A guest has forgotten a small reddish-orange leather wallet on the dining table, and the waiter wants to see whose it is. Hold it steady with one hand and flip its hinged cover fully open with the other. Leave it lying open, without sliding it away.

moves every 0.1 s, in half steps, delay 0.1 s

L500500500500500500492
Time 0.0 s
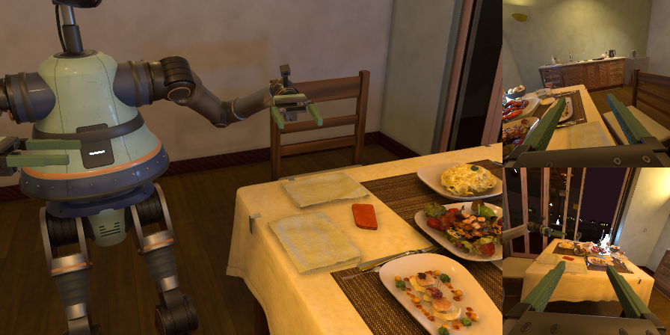C525 R417576442599506513513491401080e322627460 L529584497512507401401501488080e473610599

L505512492502502498500
L511528481506506496500
L522550466512512495500
L533572454519516493500
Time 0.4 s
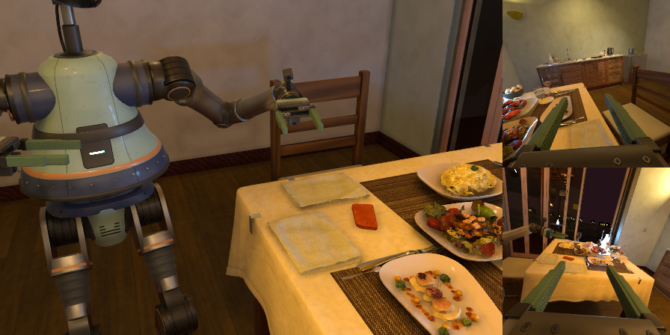C525 R417576442599506512513491401080e322627460 L532591492506513401400504494072e478610597

L544582451523518492500
L548586451527518492500
L551580458529516492500
L557576464533514492500
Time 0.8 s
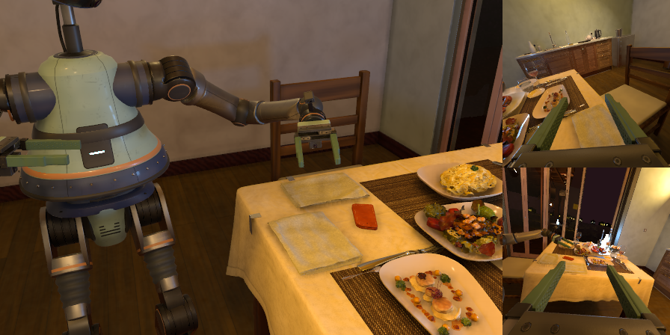C525 R417576442599507512513491401080e322627460 L541607483495529405401509508072e494604589

L560568476534512494500
L563558488536510497500
L562546502536506497500e561418460
L561536512538502499500
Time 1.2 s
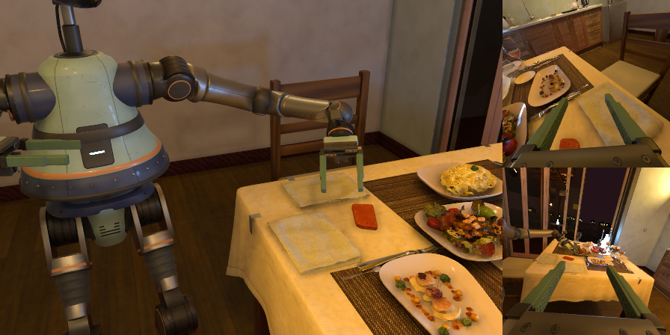C525 R417576442599507512513491401080e322627460 L554620480489553416402509519072e509590579

L553528520534498500500
L541518521524496500500
L531514520518496499500e516466479
L529512520516496499500e511482481
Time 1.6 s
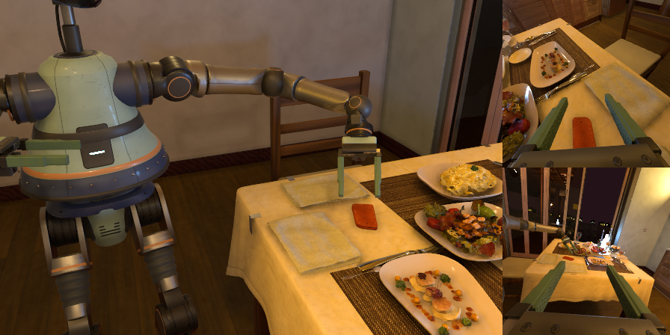C525 R417576442599506512513491401080e322627460 L564624484490570429402504518072e516577573

L530520524518496499500
L536544535524494502500
L535562539524492502500
L522562526516494501500
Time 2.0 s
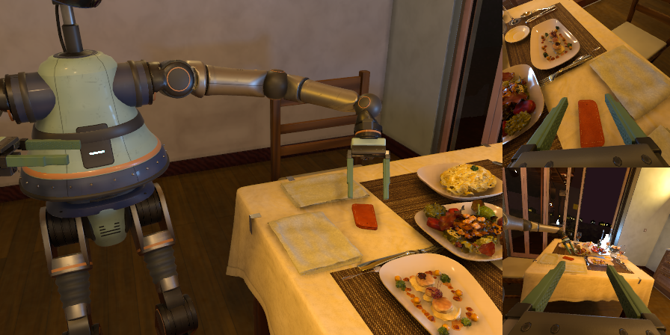C525 R418576442599507513513491401080e322627460 L571635491492580440401500514072e517581567

L509548511508498501500
L502526502
hold
L500500500
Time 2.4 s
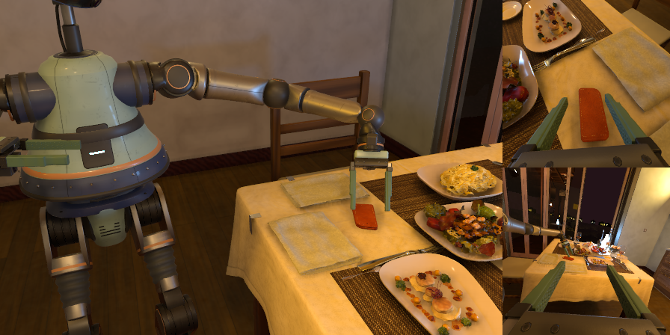C525 R417576442599506513513491401080e322627460 L572640492492581442401500514072e517584565

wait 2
L498504500
L494508500
L494510502
L494510502
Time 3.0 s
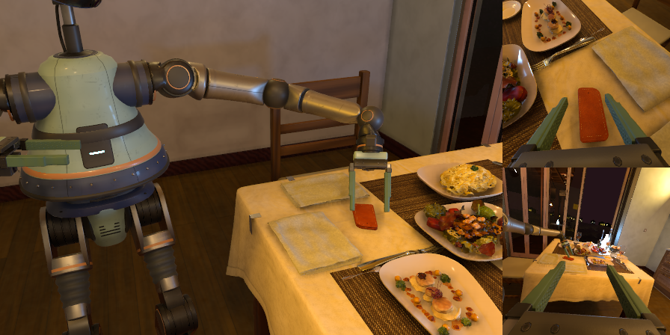C525 R417576442599506513513491401080e322627460 L571641492492581442401500514072e517584566

L494510502
L494510502
L496510502
L498512500
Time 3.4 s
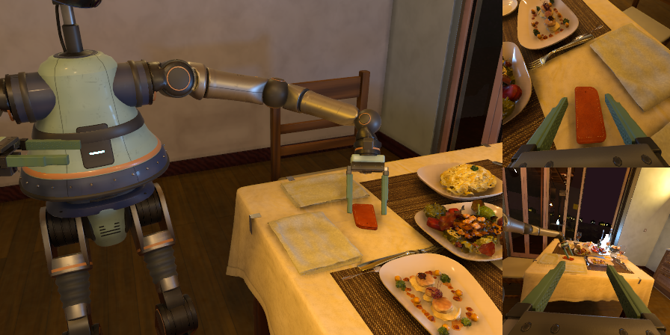C525 R417576442599506513513491401080e322627460 L570643492492581442401500514072e516584567

L498510500
L500508500
L500506500
L500508500
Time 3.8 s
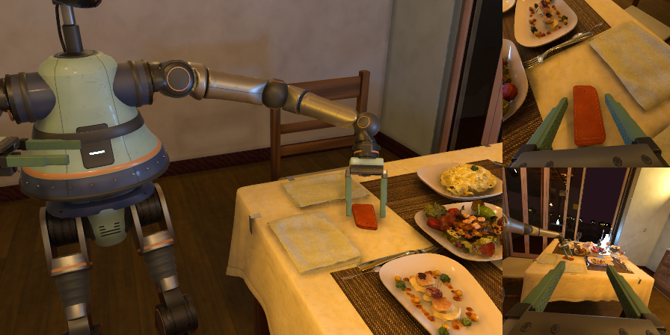C525 R417576442599506513513491401080e322627460 L570645492492581442401500514072e516586566

L500508500
L500506500
L500506500
L500506500
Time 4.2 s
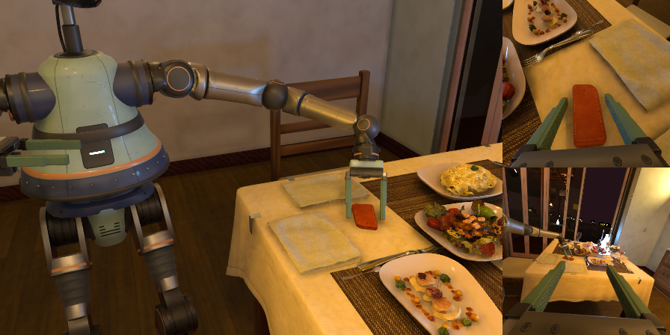C525 R417576442599506513513491401080e322627460 L570646493492581442401500514072e516586566

L500508500
L500508500
L500506500
L500500500
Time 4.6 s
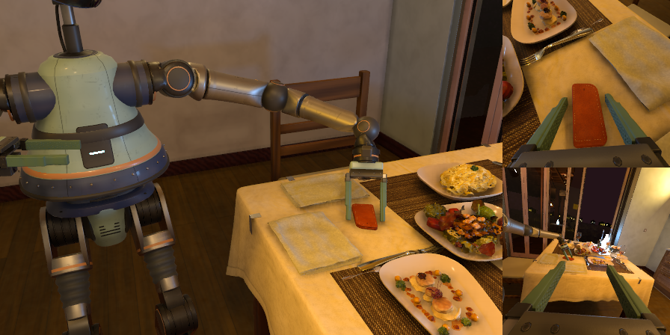C525 R417576442599506513513491401080e322627460 L570648493492581442401500514072e516587566

hold
hold
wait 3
L500494500
L500490500500500500460
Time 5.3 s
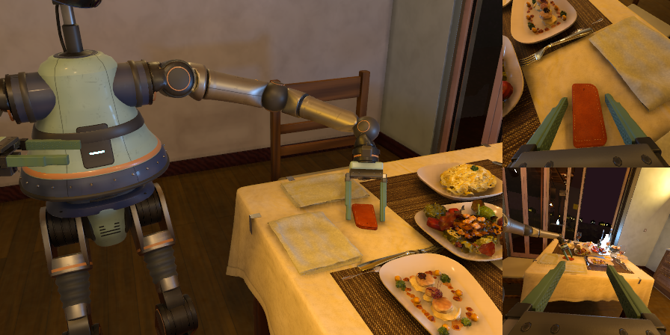C525 R417576442599506513513491401080e322627460 L570647493492581442401500514072e516587566

L500492500500500500460
L500498500500500500460
L500500500500500500460
L500500500500500500460
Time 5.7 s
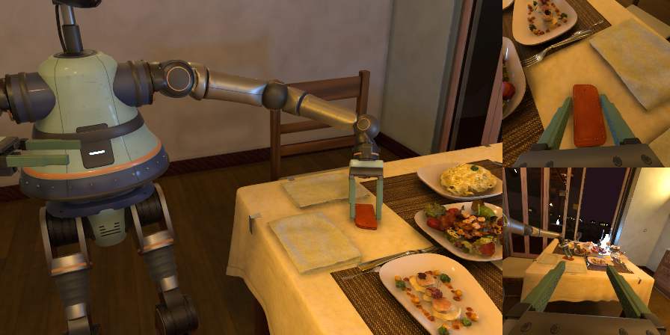C525 R417576442599506513513491401080e322627460 L570646493492581442401500514052e516586566

L500500500500500500490
R502500500500500500460 L500498500500500500490
R516502503504496500460 L500486500500500500490
R531504508506492502461 L494468498498500502500
R549506514510490505500 L480442493496504506500
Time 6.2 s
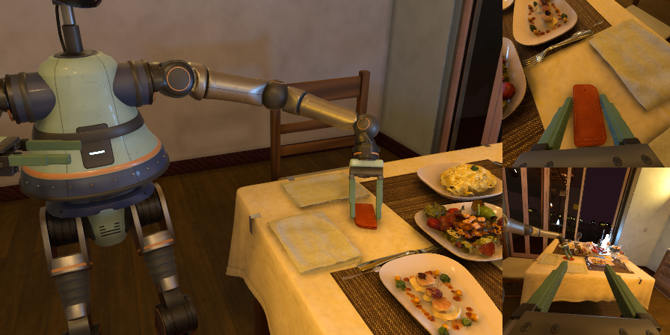C525 R420576442599506515515493401063e324627458 L570644492492581442401500514052e516584567

R563508518514486505500 L465422485493508510500
R569508519516484503500 L453414481491512513500
R569508517514484503500 L442418476489512517500
R569506519514486505500 L436422473487514519500
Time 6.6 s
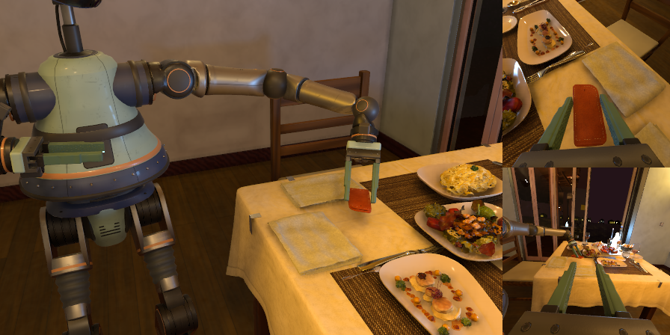C525 R436578447596507528528505404037e336625453 L560625488480575437403492521052e517575571

R567506519514486505500 L432426471486516521500e500494502
R569506517514486505500 L430426471484516521500e498526500
R569506517514486505500 L430430471484516521500e498530496
R569504519514486503500 L428432473484516523500e500516494
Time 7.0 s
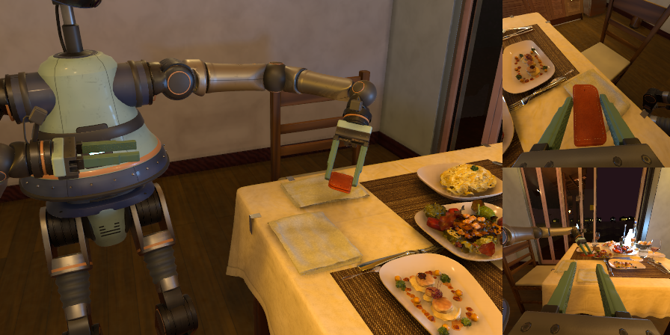C525 R451579451592507539538516409037e349623450 L545610482462564433408481534052e516576571

R569504517514486503500 L424430471484516523500
R569502517512486505500 L424434471484516523500
R569502517512488505500e564482503 L424434469484518523500
R569500519512488503500 L422432468484518523500
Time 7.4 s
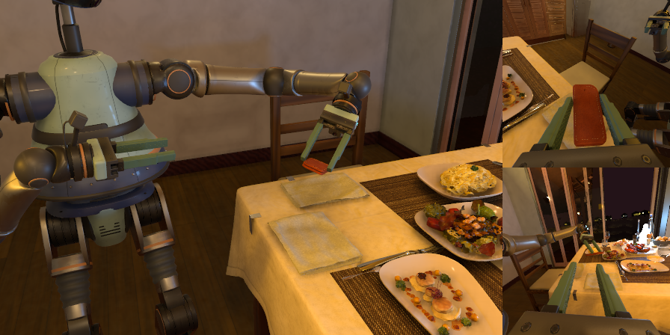C525 R464579455587506549546524415037e363619450 L531596476446551433416472546052e517578569

R569500517512488503500 L424434469482518523500
R569498517512488503500 L424436471482518523500
R569496517510490503500 L424436471484516523500
R567492517508492503500 L424436471484516523500
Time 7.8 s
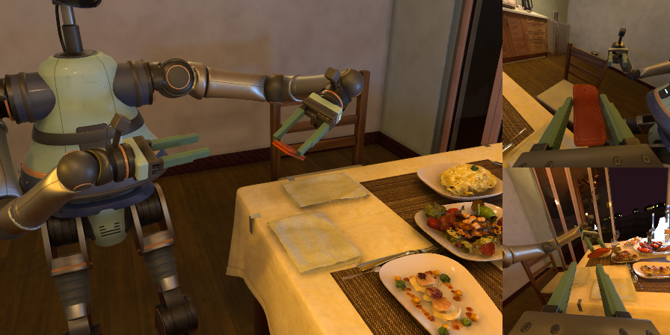C525 R481579460581502559555534423037e377613451 L512580469429530437430465562052e517584564

R563488518508494503500 L426438473484518523500
R549488514506496502500e534462496 L439450478487514519500
R533490508e519472493 L455464483489510513500
R516494503 L477480490493506508500
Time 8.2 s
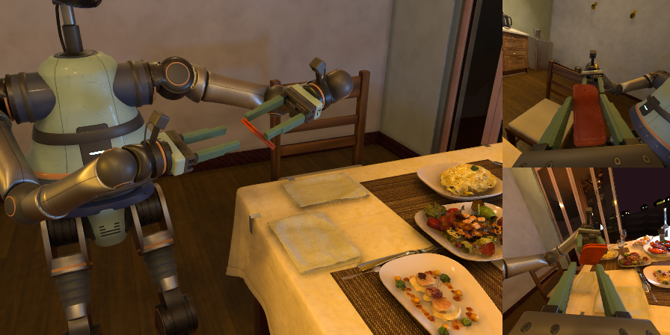C525 R492577463579501562557537427037e385605451 L499569464419513443442463573052e517589557

L494494498
hold
hold
hold
hold
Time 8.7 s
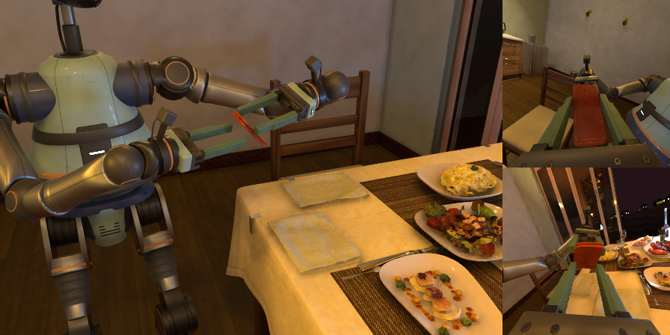C525 R493576463579501562557537427037e385605451 L498569464418512443444463574052e517590556

R502500500
R506498502
R510496505e500490494
R510498507e499488490
R508498505e501490492
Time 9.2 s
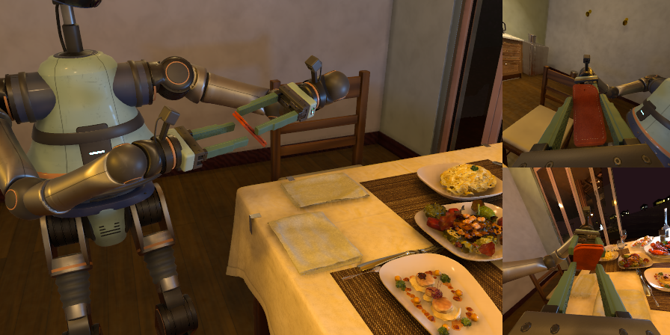C525 R494576464579501562557537427037e386603450 L498569464418512443444463574052e517590556

R508498505
R506496502
R506494502
R504494500
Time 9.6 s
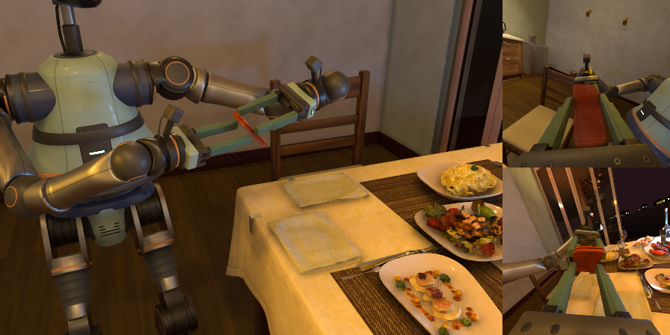C525 R496575465579501562557537427037e386602450 L498569464418512443444463574052e517590556

R504496502
R506496502
R500500500 L500500500
hold
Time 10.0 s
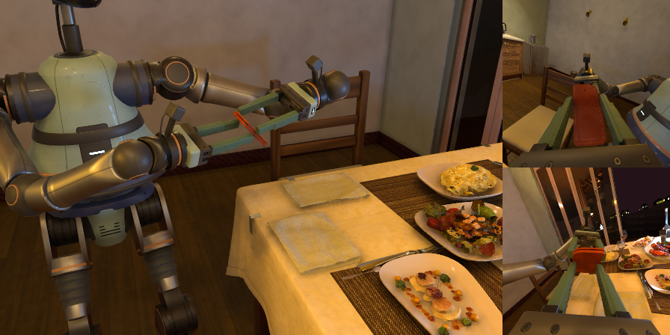C525 R496575465579501562557537427037e387601450 L498569464418512443443463574052e517590556

hold
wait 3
R500500500500500500535
hold
hold
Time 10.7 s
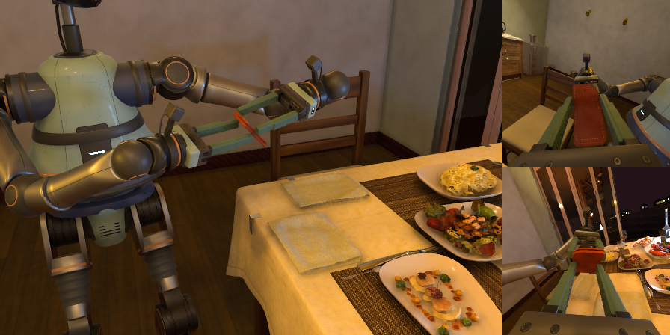C525 R496575465579501562557537427043e387601450 L498569464418512443444463574052e517590556

hold
hold
hold
hold
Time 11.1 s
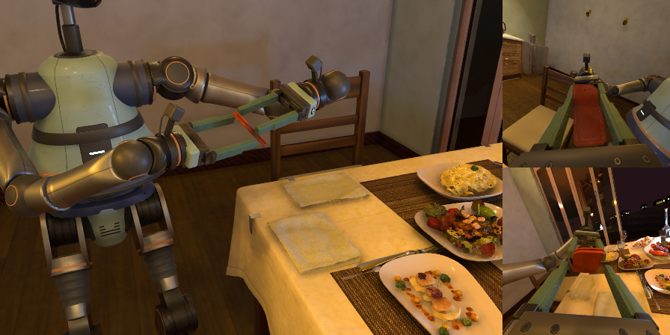C525 R496575465579501562557537427072e387601450 L498569464418512443444463574052e517590556

R504498502
R506496502500500500460e500492494
R504498502500500500460
R500500500500500500460
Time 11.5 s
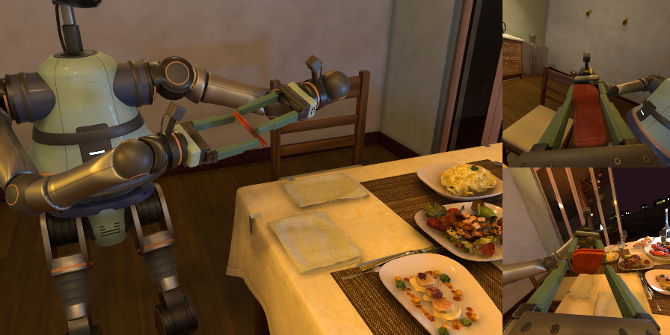C525 R497574465579501562557537427063e387600449 L498569464418512443444463574052e517590556

R500500500500500500460
R500500500500500500490
R500500498500500500490
R500500500500500500490
R500500500 L504496502
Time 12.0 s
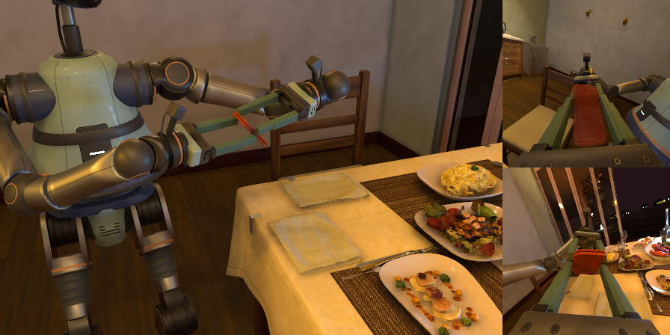C525 R497574465579501562557537427052e387600449 L498569463419512443443463574052e517590556

L508494503
L512490505
L516488505
L518488507
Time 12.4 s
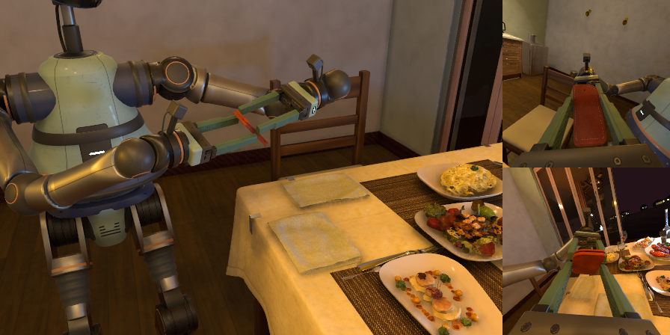C525 R498574466579500561557538427052e387600450 L499568464418512444444463574052e517590555

L520488507
hold
hold
hold
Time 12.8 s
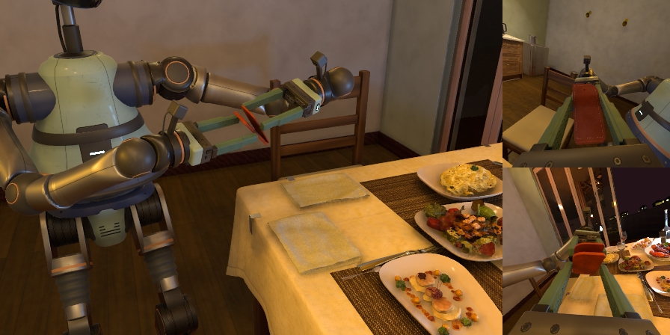C525 R497574466579500561557538427052e387601449 L501566465419511443443463574052e518589555

L502498502
L504498502500500500508
L510494505
L517492511500500502500
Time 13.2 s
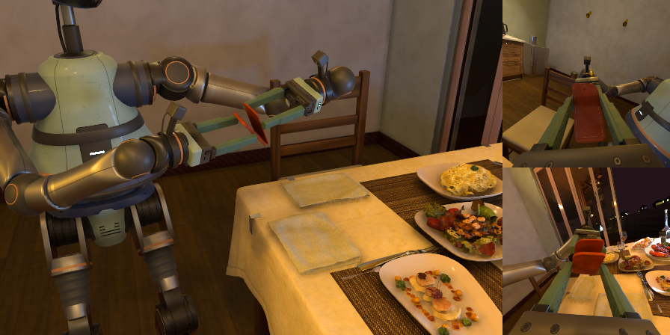C525 R497574465579501561557538427052e387601449 L502566465419511443443463573053e518589555

L533488520493496510500e495508508
L546490531489494515500e487530509
L549498538487494517500e484544501
L545506537487494515500e482544505
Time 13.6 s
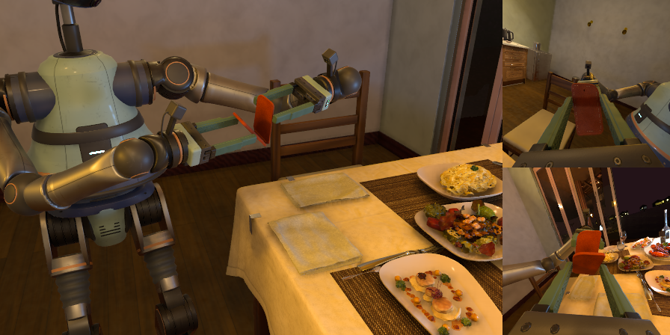C525 R497574465579501561556537426052e387601449 L511564471421500438443462573053e515594557

L539514539487494515500
L537520541487494515500
L531526540487494515500e474548502
L526534536489494513500e468554498
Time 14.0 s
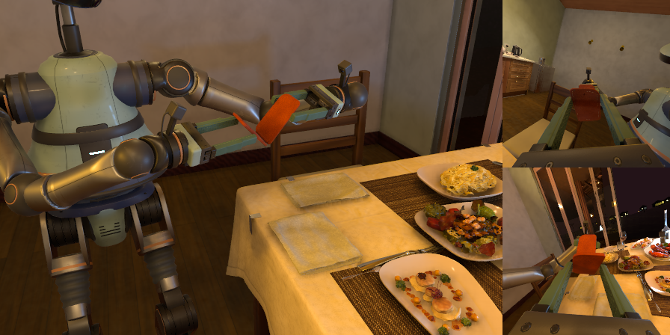C525 R497574466579501561557537426052e387601449 L518568479425486435443462573053e510603560

L518542533489494513500
L512544531487494513500
L506548528487492515500
L500546524489494513500
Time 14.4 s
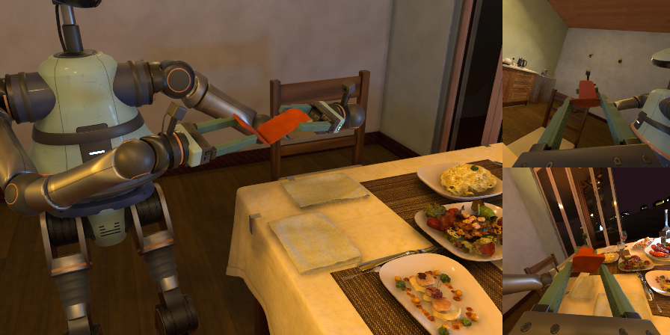C525 R497574466579501561557537426052e387601450 L521577486431472433443463574053e503613562

L497540518491496509500
L497526512496496506500
L500514506
hold
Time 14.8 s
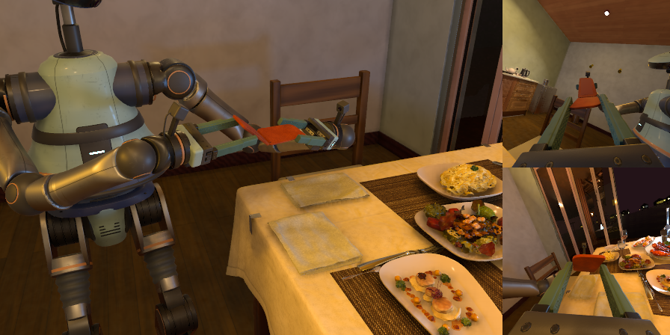C525 R497575467578502562557537427052e387600450 L520584489436463432443463573053e497619563

hold
hold
R500500500500500500500
hold
hold
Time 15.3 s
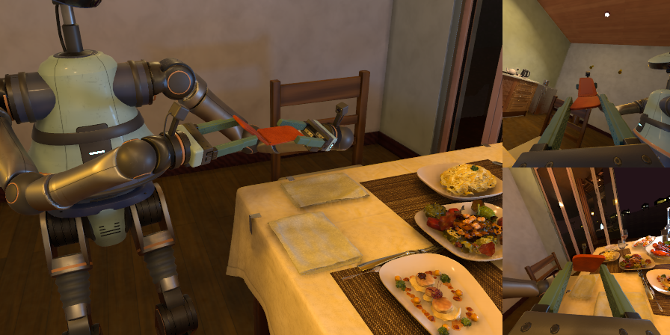C525 R498576467578502562557537427052e387600450 L521584489436464432443463573053e497618563

hold
L500502498500500500500
R500500500
hold
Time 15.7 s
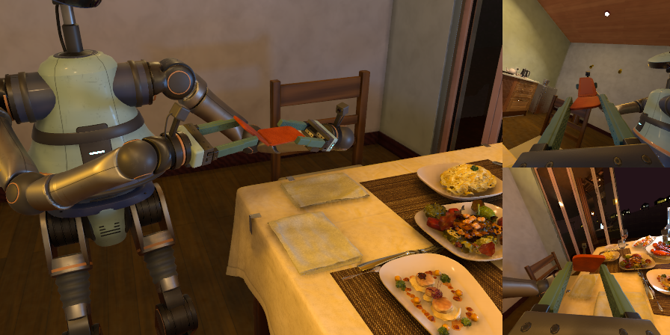C525 R498576467578502562557537427052e387600450 L521585489436463432443463574053e497619563

hold
hold
R500498500500500500524 L500500500500500500490
hold
hold
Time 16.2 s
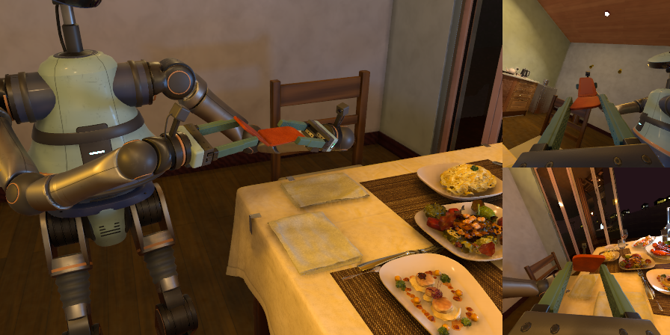C525 R498576467578502562557537427058e387600450 L521585489436464432443463574052e497618563

hold
hold
hold
hold
R492502495 L504494500
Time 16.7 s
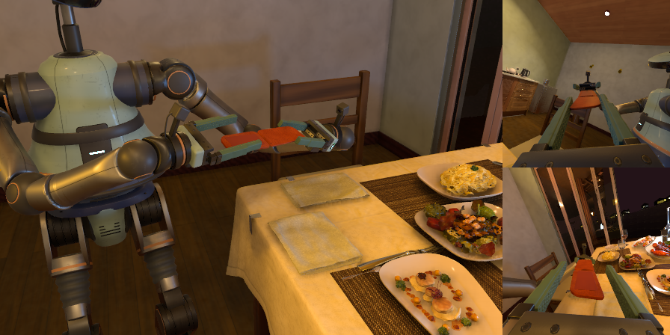C525 R498576467578502562557537427076e387600450 L521585489436464432443463573052e497618563

R481502487 L510486501502500498500
R467508478502502500500 L526478502509496491500
R458514477 L546472503517492483500
R454516475 L554476504522488477500
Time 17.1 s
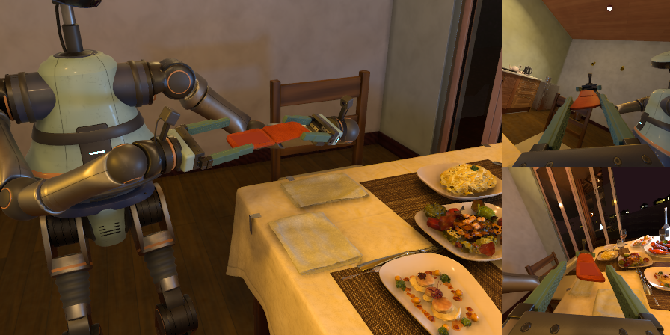C525 R490578462579502561556538426077e382604448 L527579490434475429439462570052e503612564

R454510473 L558488498524482476500
R454506471 L552496500524482474500
R454504471500498500500 L548500501524486476500
R460500471 L548504501526488476500
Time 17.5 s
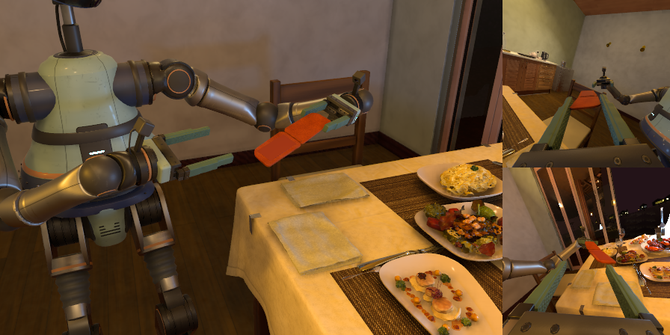C525 R482579457579501561557537427076e374607445 L537579490440498420426463556052e511599567

R471498478 L548506501526488476500
R483498487 L546510503524488474500
L546512505524488474500
L546512505524488476500
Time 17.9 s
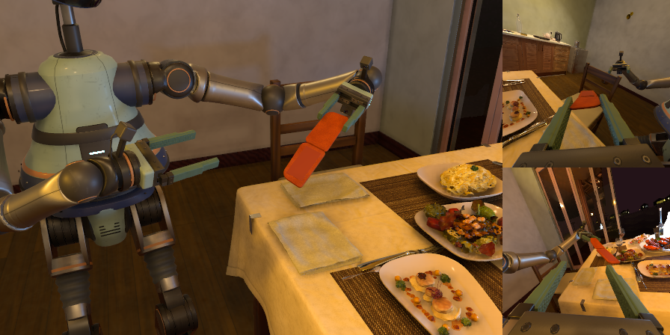C525 R477579453579501562557537427076e371608443 L547581491450525417415469542052e515587568

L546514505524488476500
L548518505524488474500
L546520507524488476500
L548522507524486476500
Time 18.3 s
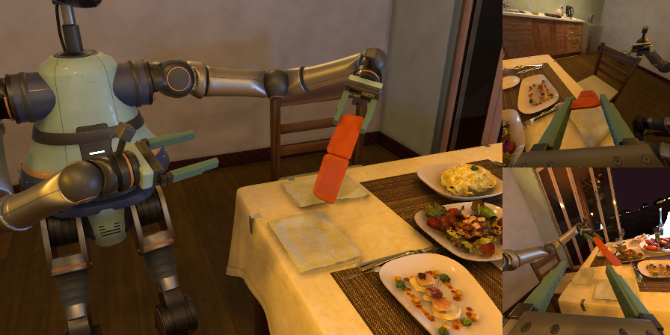C525 R477579453579501562557537427076e371608443 L558585492466551421406480528052e517576569

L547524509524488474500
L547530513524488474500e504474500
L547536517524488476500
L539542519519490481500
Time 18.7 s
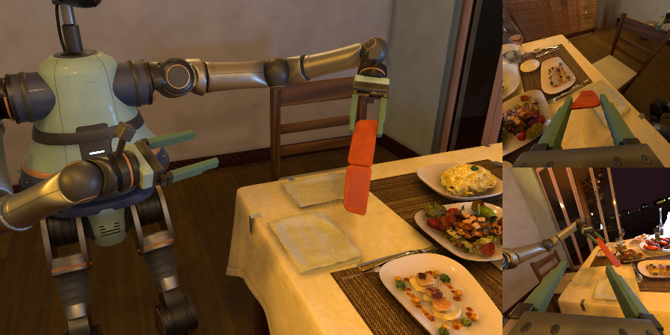C525 R477579453579501562557537427076e371607443 L567591494482567428402493518052e517570570

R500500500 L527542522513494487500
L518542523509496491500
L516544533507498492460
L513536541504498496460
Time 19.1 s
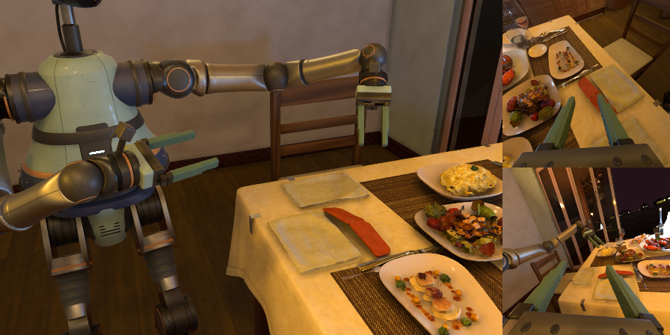C525 R477579453579501562557537427076e371607443 L572601501490574433401500514034e517576570

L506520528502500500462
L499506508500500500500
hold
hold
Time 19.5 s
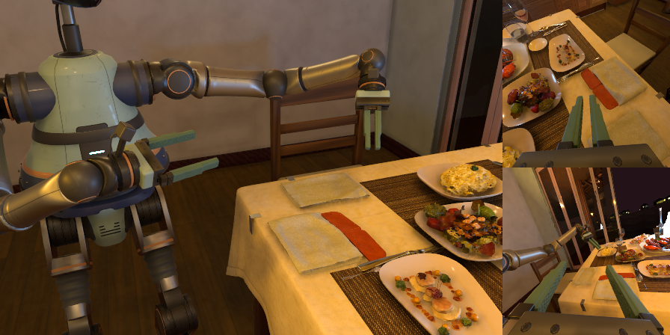C525 R477579453579501562557537427076e371607443 L573603504491574433401500514002e516580571

L498502500500500500540
L490508495496494500540
L483516491492488499540
L473526488490480499540
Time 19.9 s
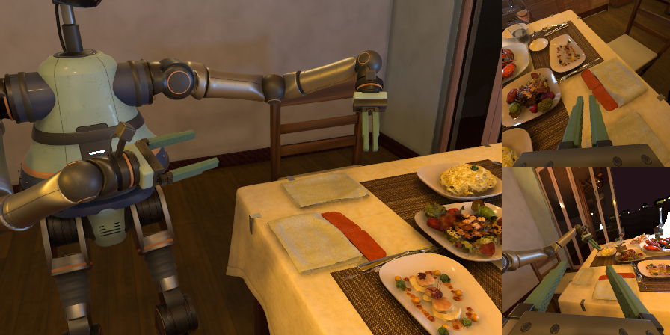C525 R477579453579501562557537427076e371607443 L570605502495572430400501507024e514587572

L465534487486474499540
L461540487484472497540
L459546487484472497535
L461550485484472499500
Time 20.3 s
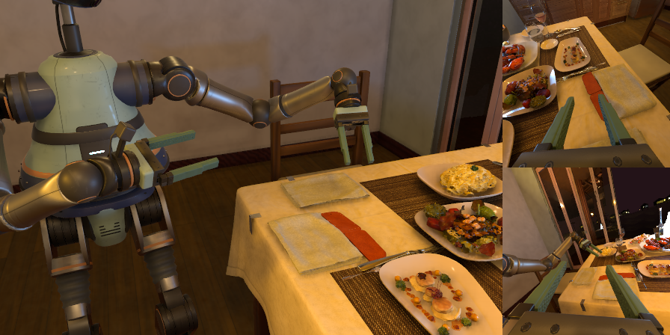C525 R477579453579501562557537427076e371607443 L563614500510565425401502488055e501607576

L461554485484474499500
L465558487486476499500
L469564490488478499500
L474570492490484499500
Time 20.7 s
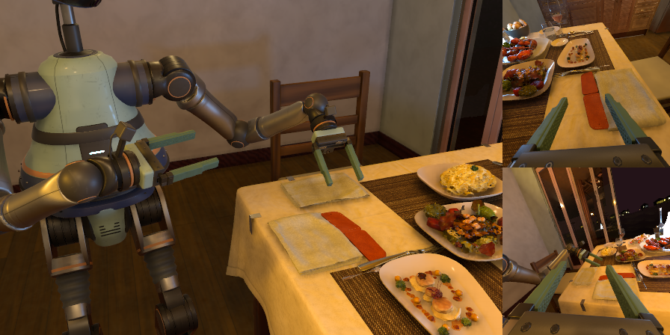C525 R477579453579501562557537427076e371607443 L555627498526557422405501469072e484623577

L480570495492488499500
L488558497
L494544498500498500500
L500524500
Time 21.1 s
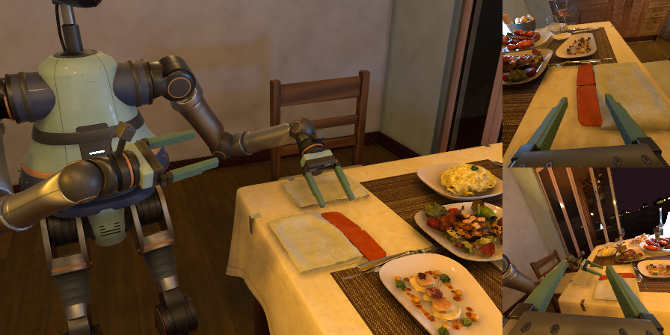C525 R477579453579501562557537427076e371607443 L553640497531555422407500463072e474629576

hold
hold
hold
L500502500
L500506502
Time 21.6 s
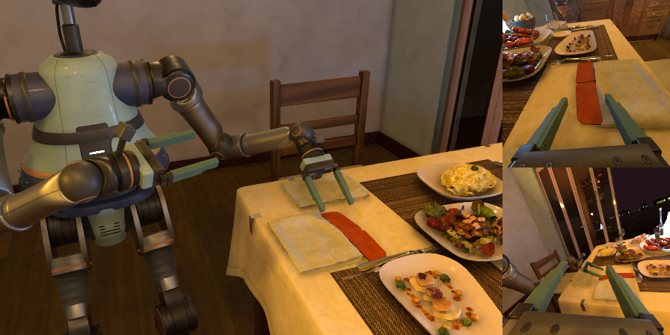C525 R477579453579501562557537427076e371607443 L553641497531555422407500463072e474629575

L502510502
L502512502
L502510502
L500510504
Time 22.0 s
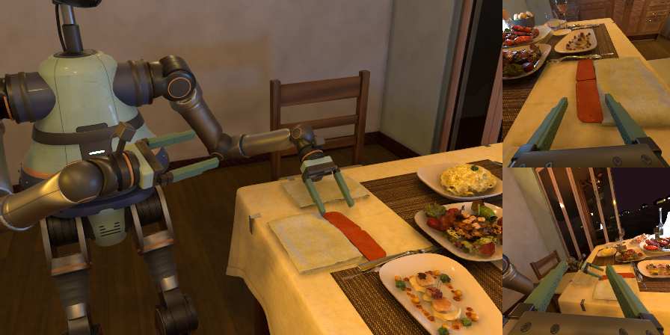C525 R477579453579501562557537427076e371607443 L553643498531555422407500464072e473629575

L500510504
L500510502
L502508500
L500506500
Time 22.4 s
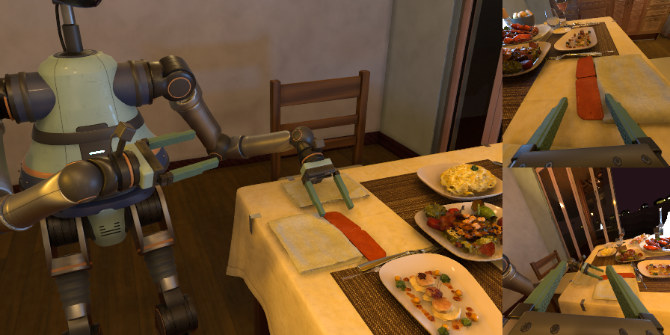C525 R477579453579501562557537427076e371607443 L553645498531555422407500464072e473629575

L500506500
L500506500
L500506500
L500506500
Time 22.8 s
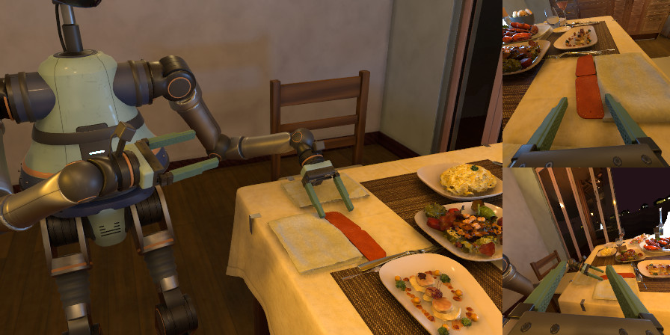C525 R477579453579501562557537427076e371607443 L553646499531555422407500463072e472630575

L500508500
L500508500
L500508500
L500508500
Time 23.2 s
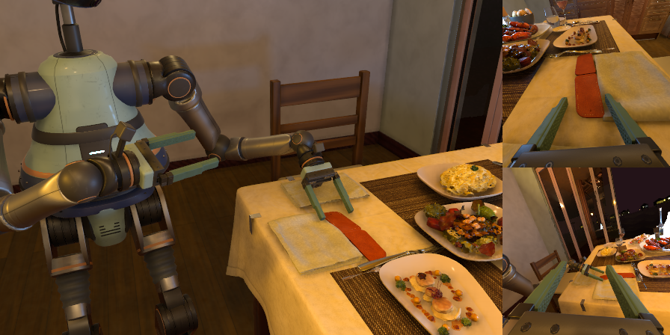C525 R477579453579501562557537427076e371607443 L553647498531554422407500463072e472630575

L500500500
hold
hold
hold
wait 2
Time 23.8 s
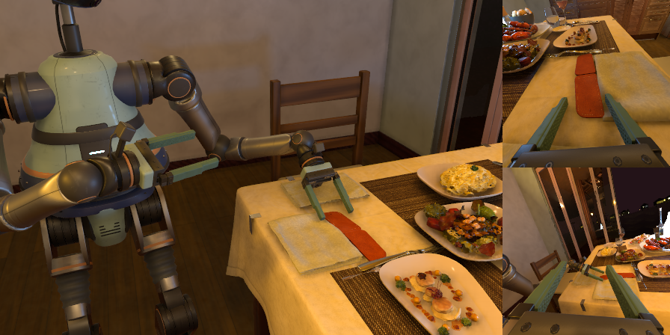C525 R477579453579501562557537427076e371607443 L553647498531555422407500463072e472630575

L500502500498498506460
L502504500495498510460
L502504500497500508460
L502502500500500502460
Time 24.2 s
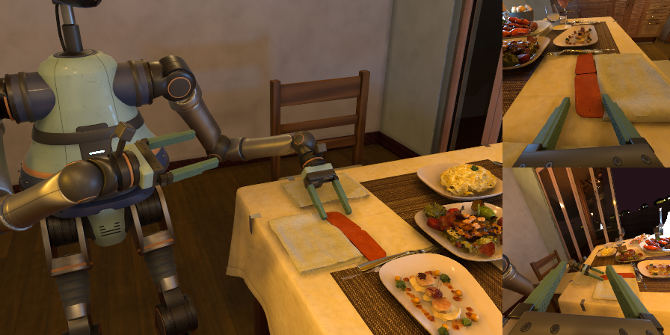C525 R477579453579501562557537427076e371607443 L553648499528554421407495463053e473630574

L498500500500500500460
L498498500500500500490
L502492498500500500490
L504480498500502500490
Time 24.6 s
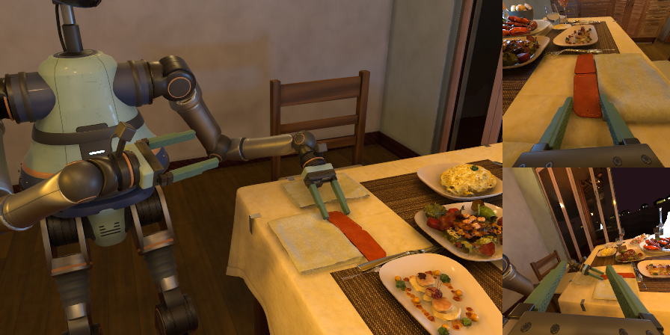C525 R477579453579501562557537427076e371607443 L553647498528555421407495463051e473630574

L508456497
L512436495502504500500
L515428493506506500500
L515428491508508501500
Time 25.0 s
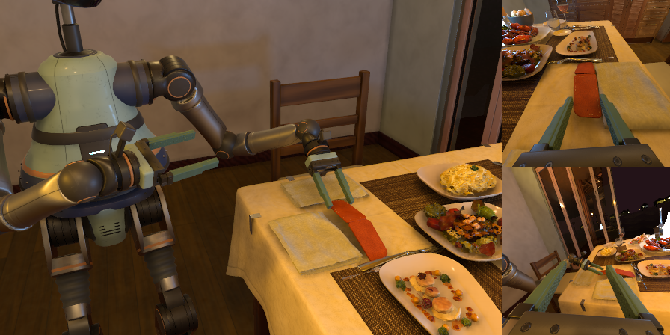C525 R477579453579501562557537427076e371607443 L556635497526556422406495466051e481626575

L515430491508512501500
L517432491510514499500
L519432489512514499500
L519432487514516499500
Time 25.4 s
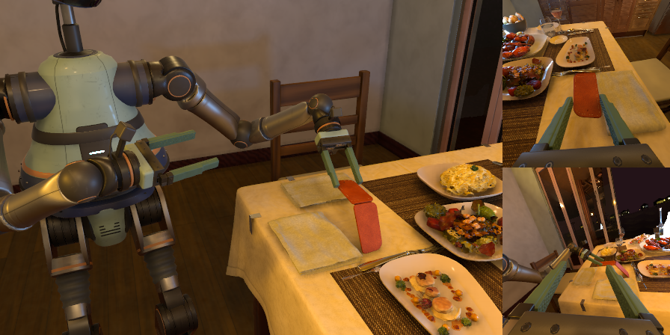C525 R477579453579501562557537427076e371607443 L560618495517563425403498476051e495616574

L517434487514518501500
L519434487514520499500
L519434485516520499500e563404488
L519438485518520499500
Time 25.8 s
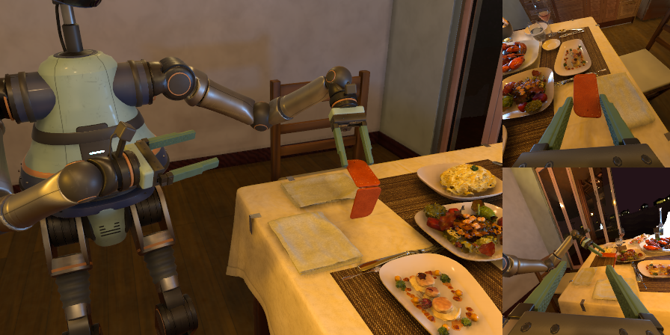C525 R477579453579501562557537427076e371607443 L563604491505572431400499492051e509598571

L517448489514518499500
L512464495510512499500
L508480499
hold
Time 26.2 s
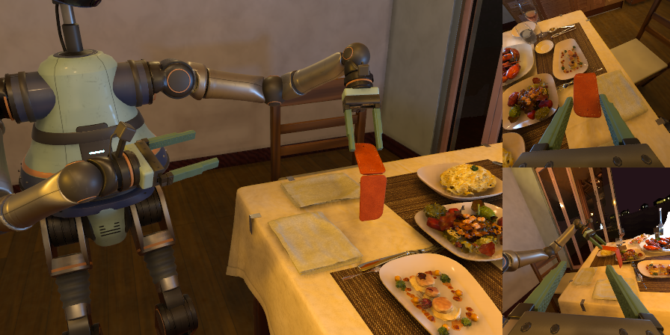C525 R477579453579501562557537427076e371607443 L566597490501577436400500499051e516582570

hold
hold
L500500500501512490500
L500500500501526480500
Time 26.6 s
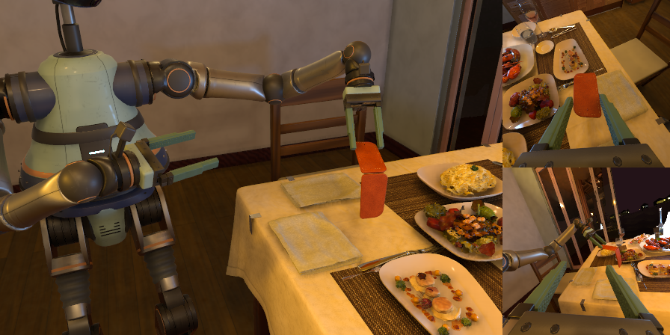C525 R477579453579501562557537427076e371607443 L566597490501577436400503503051e516582570

L500498500500542466500
L500500500501556454500
L500500500502566446500
L500500500500574440500
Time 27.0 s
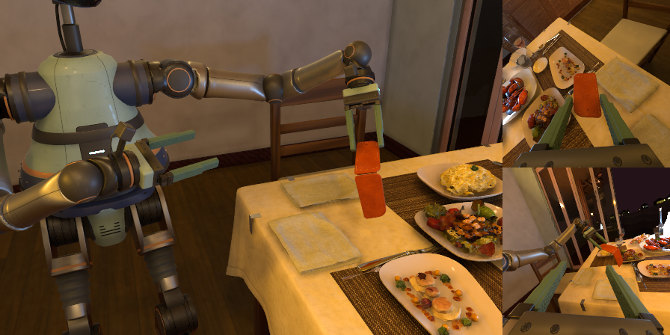C525 R477579453579501562557537427076e371607443 L566597490500577436415534540051e516582569

L500500500501578436500
L500500500501580434500
L500498500501580434500
L500500500501578434500
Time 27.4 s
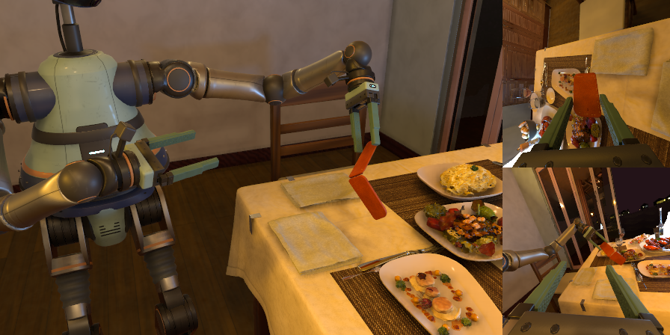C525 R477579453579501562557537427076e371607443 L566597490500577436475562574051e516583569

L500500500501578434500
L500500500501580434500e500496504
L500500500503580434500
L500500500503578436500
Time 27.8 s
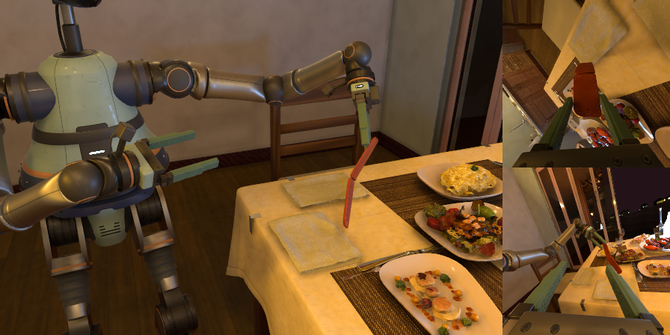C525 R477579453579501562557537427076e371607443 L566597490500577436557552563051e516582569

L500498500501578436500
L500498500501578436500
L498500500500570442500
L500500500500560450500
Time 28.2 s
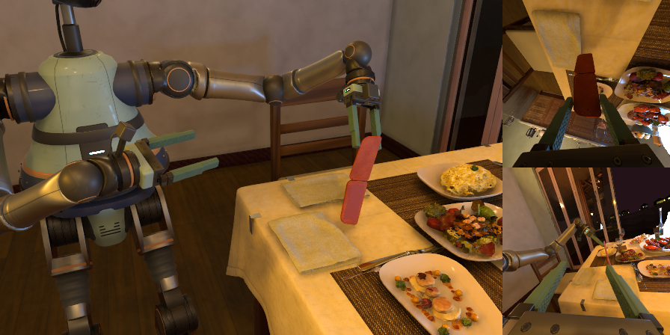C525 R477579453579501562557537427076e371607443 L566597490500576436597516519051e516583569

L500500500501544464500
L500500500500530476500
L502500502495518488500
L506502506488510497500
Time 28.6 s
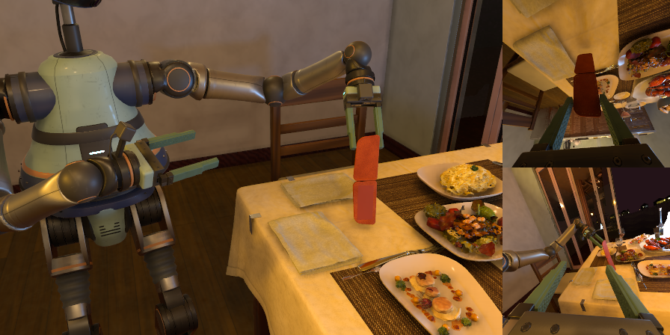C525 R477579453579501562557537427076e371607443 L566597491499575433600501499051e516584568

L509506511480508501500
L513508515474508502500
L513512521472508502500
L512514523472510502500
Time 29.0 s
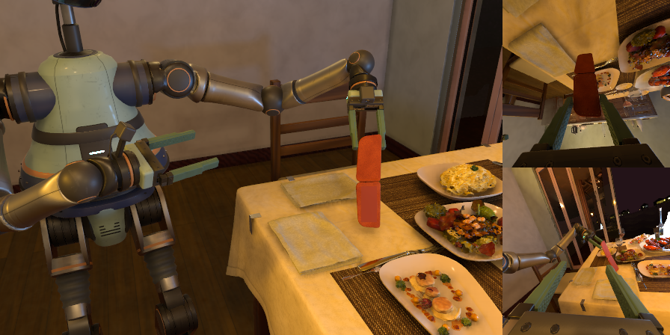C525 R477579453579501562557537427076e371607443 L568599494495562422600501494051e513593567

L514518529474510502500
L516522533474510502500
L513528537478508502500
L511532541484506503500
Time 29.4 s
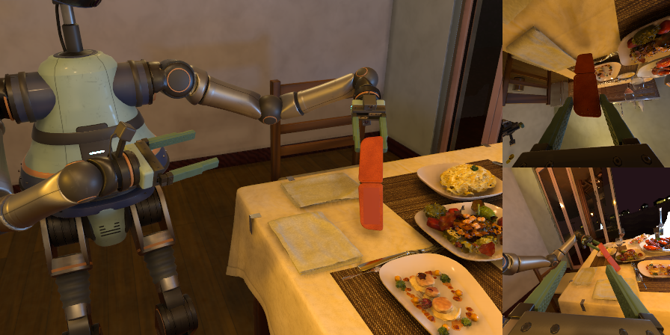C525 R477579453579501562557537427076e371607443 L571604501488545412599501486051e512598566

L511536543492504501500
L509538545
L507540547502500498500
L507544545506500498500
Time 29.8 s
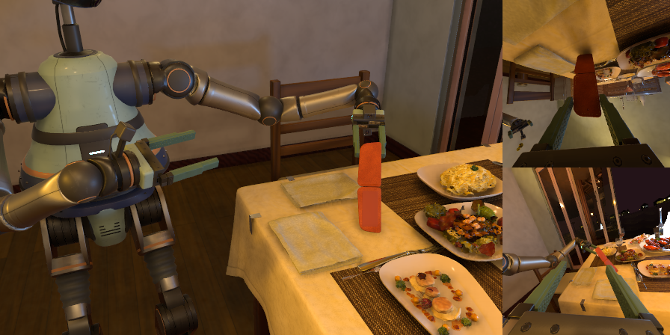C525 R477579453579501562557537427076e371607443 L573613512486542410599500485051e511598568

L505548536508500501500
L504552530508500499500
L502556524506500498500
L503558518506500498500
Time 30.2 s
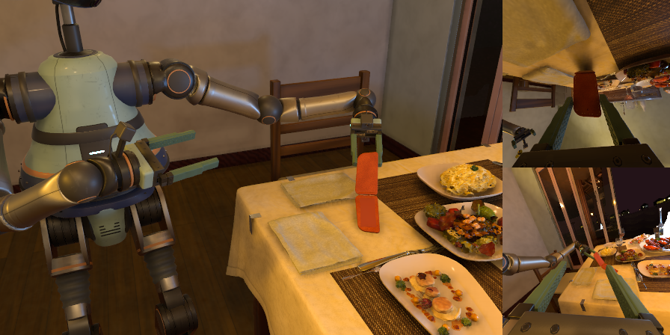C525 R477579453579501562557537427076e371607443 L574624518487547413599500485051e511598568

L501546508
L500530502504500500500
L500516502
hold
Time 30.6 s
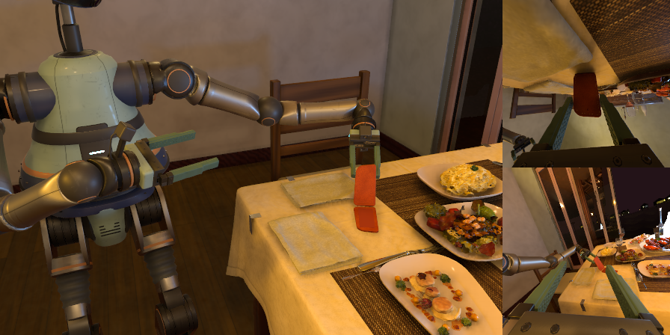C525 R477579453579501562557537427076e371607443 L574630519487549414599500485051e511598567

L500500500
hold
L500502500500500500509
L502506506
L503512512504500498500
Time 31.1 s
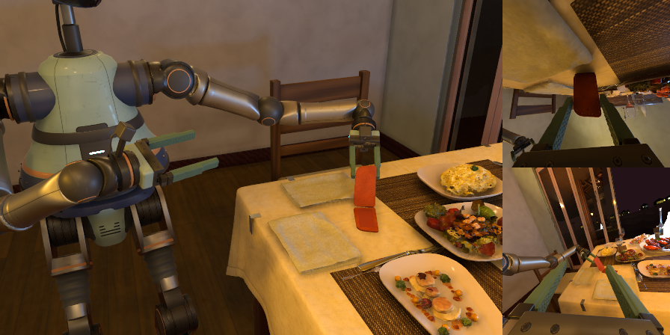C525 R477579453579501562557537427076e371607443 L574631519487548413599500485052e511598567

L503518518508500499500
L504524524512500499500
L504526528512500497509
L504526526510500497500
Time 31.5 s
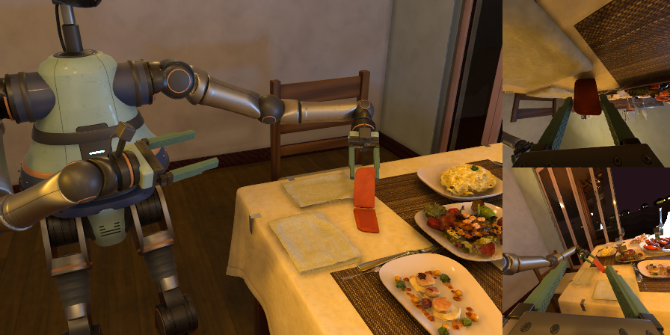C525 R477579453579501562557537427076e371607443 L575635524487554417599500485053e512596568

L504528522510500499500
L505530520512500499500
L503526516510500499500
L501518510506500498516
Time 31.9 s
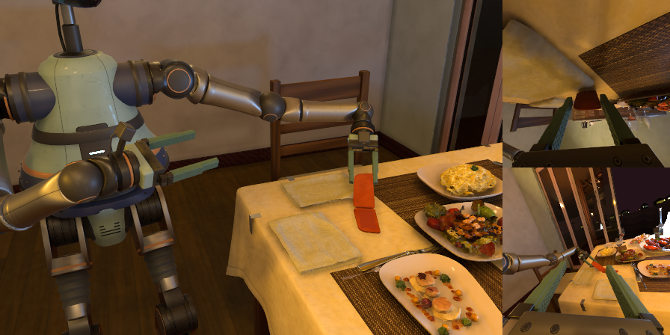C525 R477579453579501562557537427076e371607443 L575640528488560421599500485053e513594567

L502510504
hold
hold
hold
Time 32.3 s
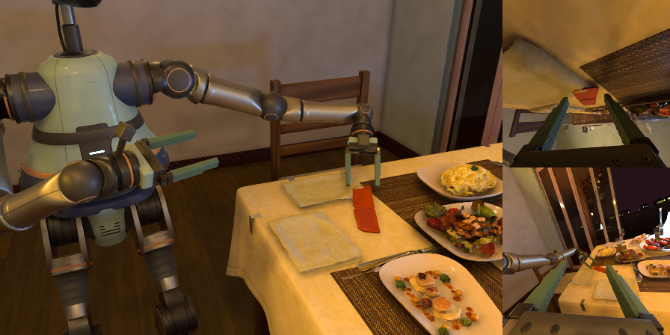C525 R477579453579501562557537427076e371607443 L576642529488561422599500485069e513594567

hold
L500482500
L500460502
L501438510
L503424518
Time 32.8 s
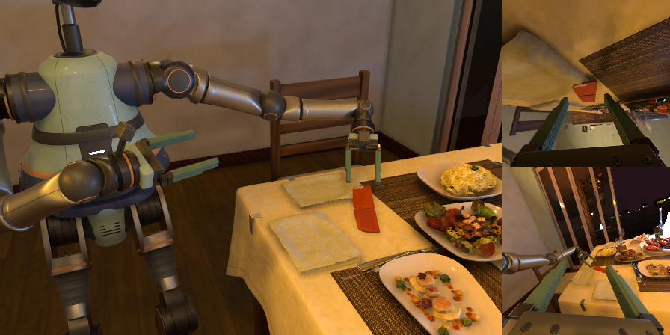C525 R477579453579501562557537427076e371607443 L576636530488561422599500485069e512593570

L502418524
L504420526
L504434524
L503454518
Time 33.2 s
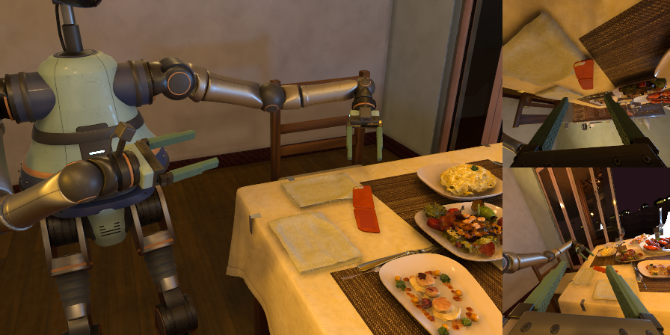C525 R477579453579501562557537427076e371607443 L577619535488561422599500485069e513586573

L501476510
hold
hold
hold
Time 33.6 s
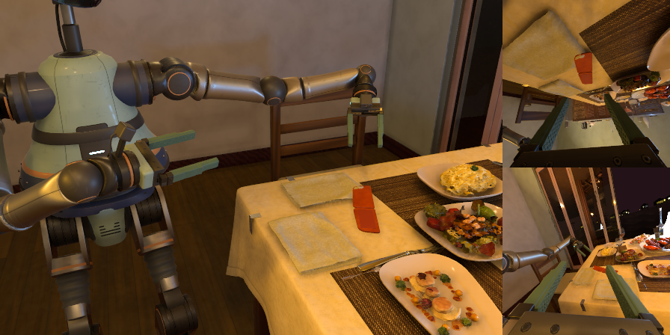C525 R477579453579501562557537427076e371607443 L577615537488561422599500484069e514585574

hold
hold
hold
hold
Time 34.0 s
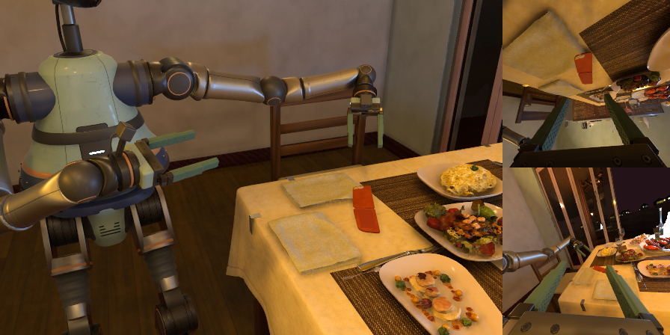C525 R477579453579501562557537427076e371607443 L577615537488561422599500484069e514585574

hold
hold
hold
hold
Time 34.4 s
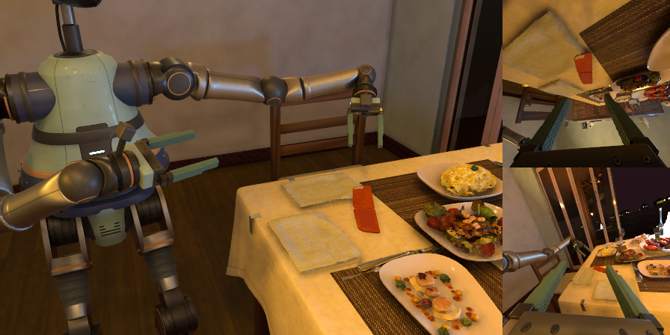C525 R477579453579501562557537427076e371607443 L577615537488561422599500484069e514585574

hold
hold
hold
hold
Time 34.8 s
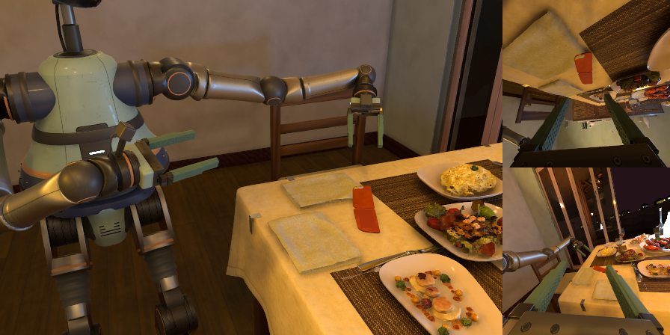C525 R477579453579501562557537427076e371607443 L577615537488561422599500484069e514585574

done
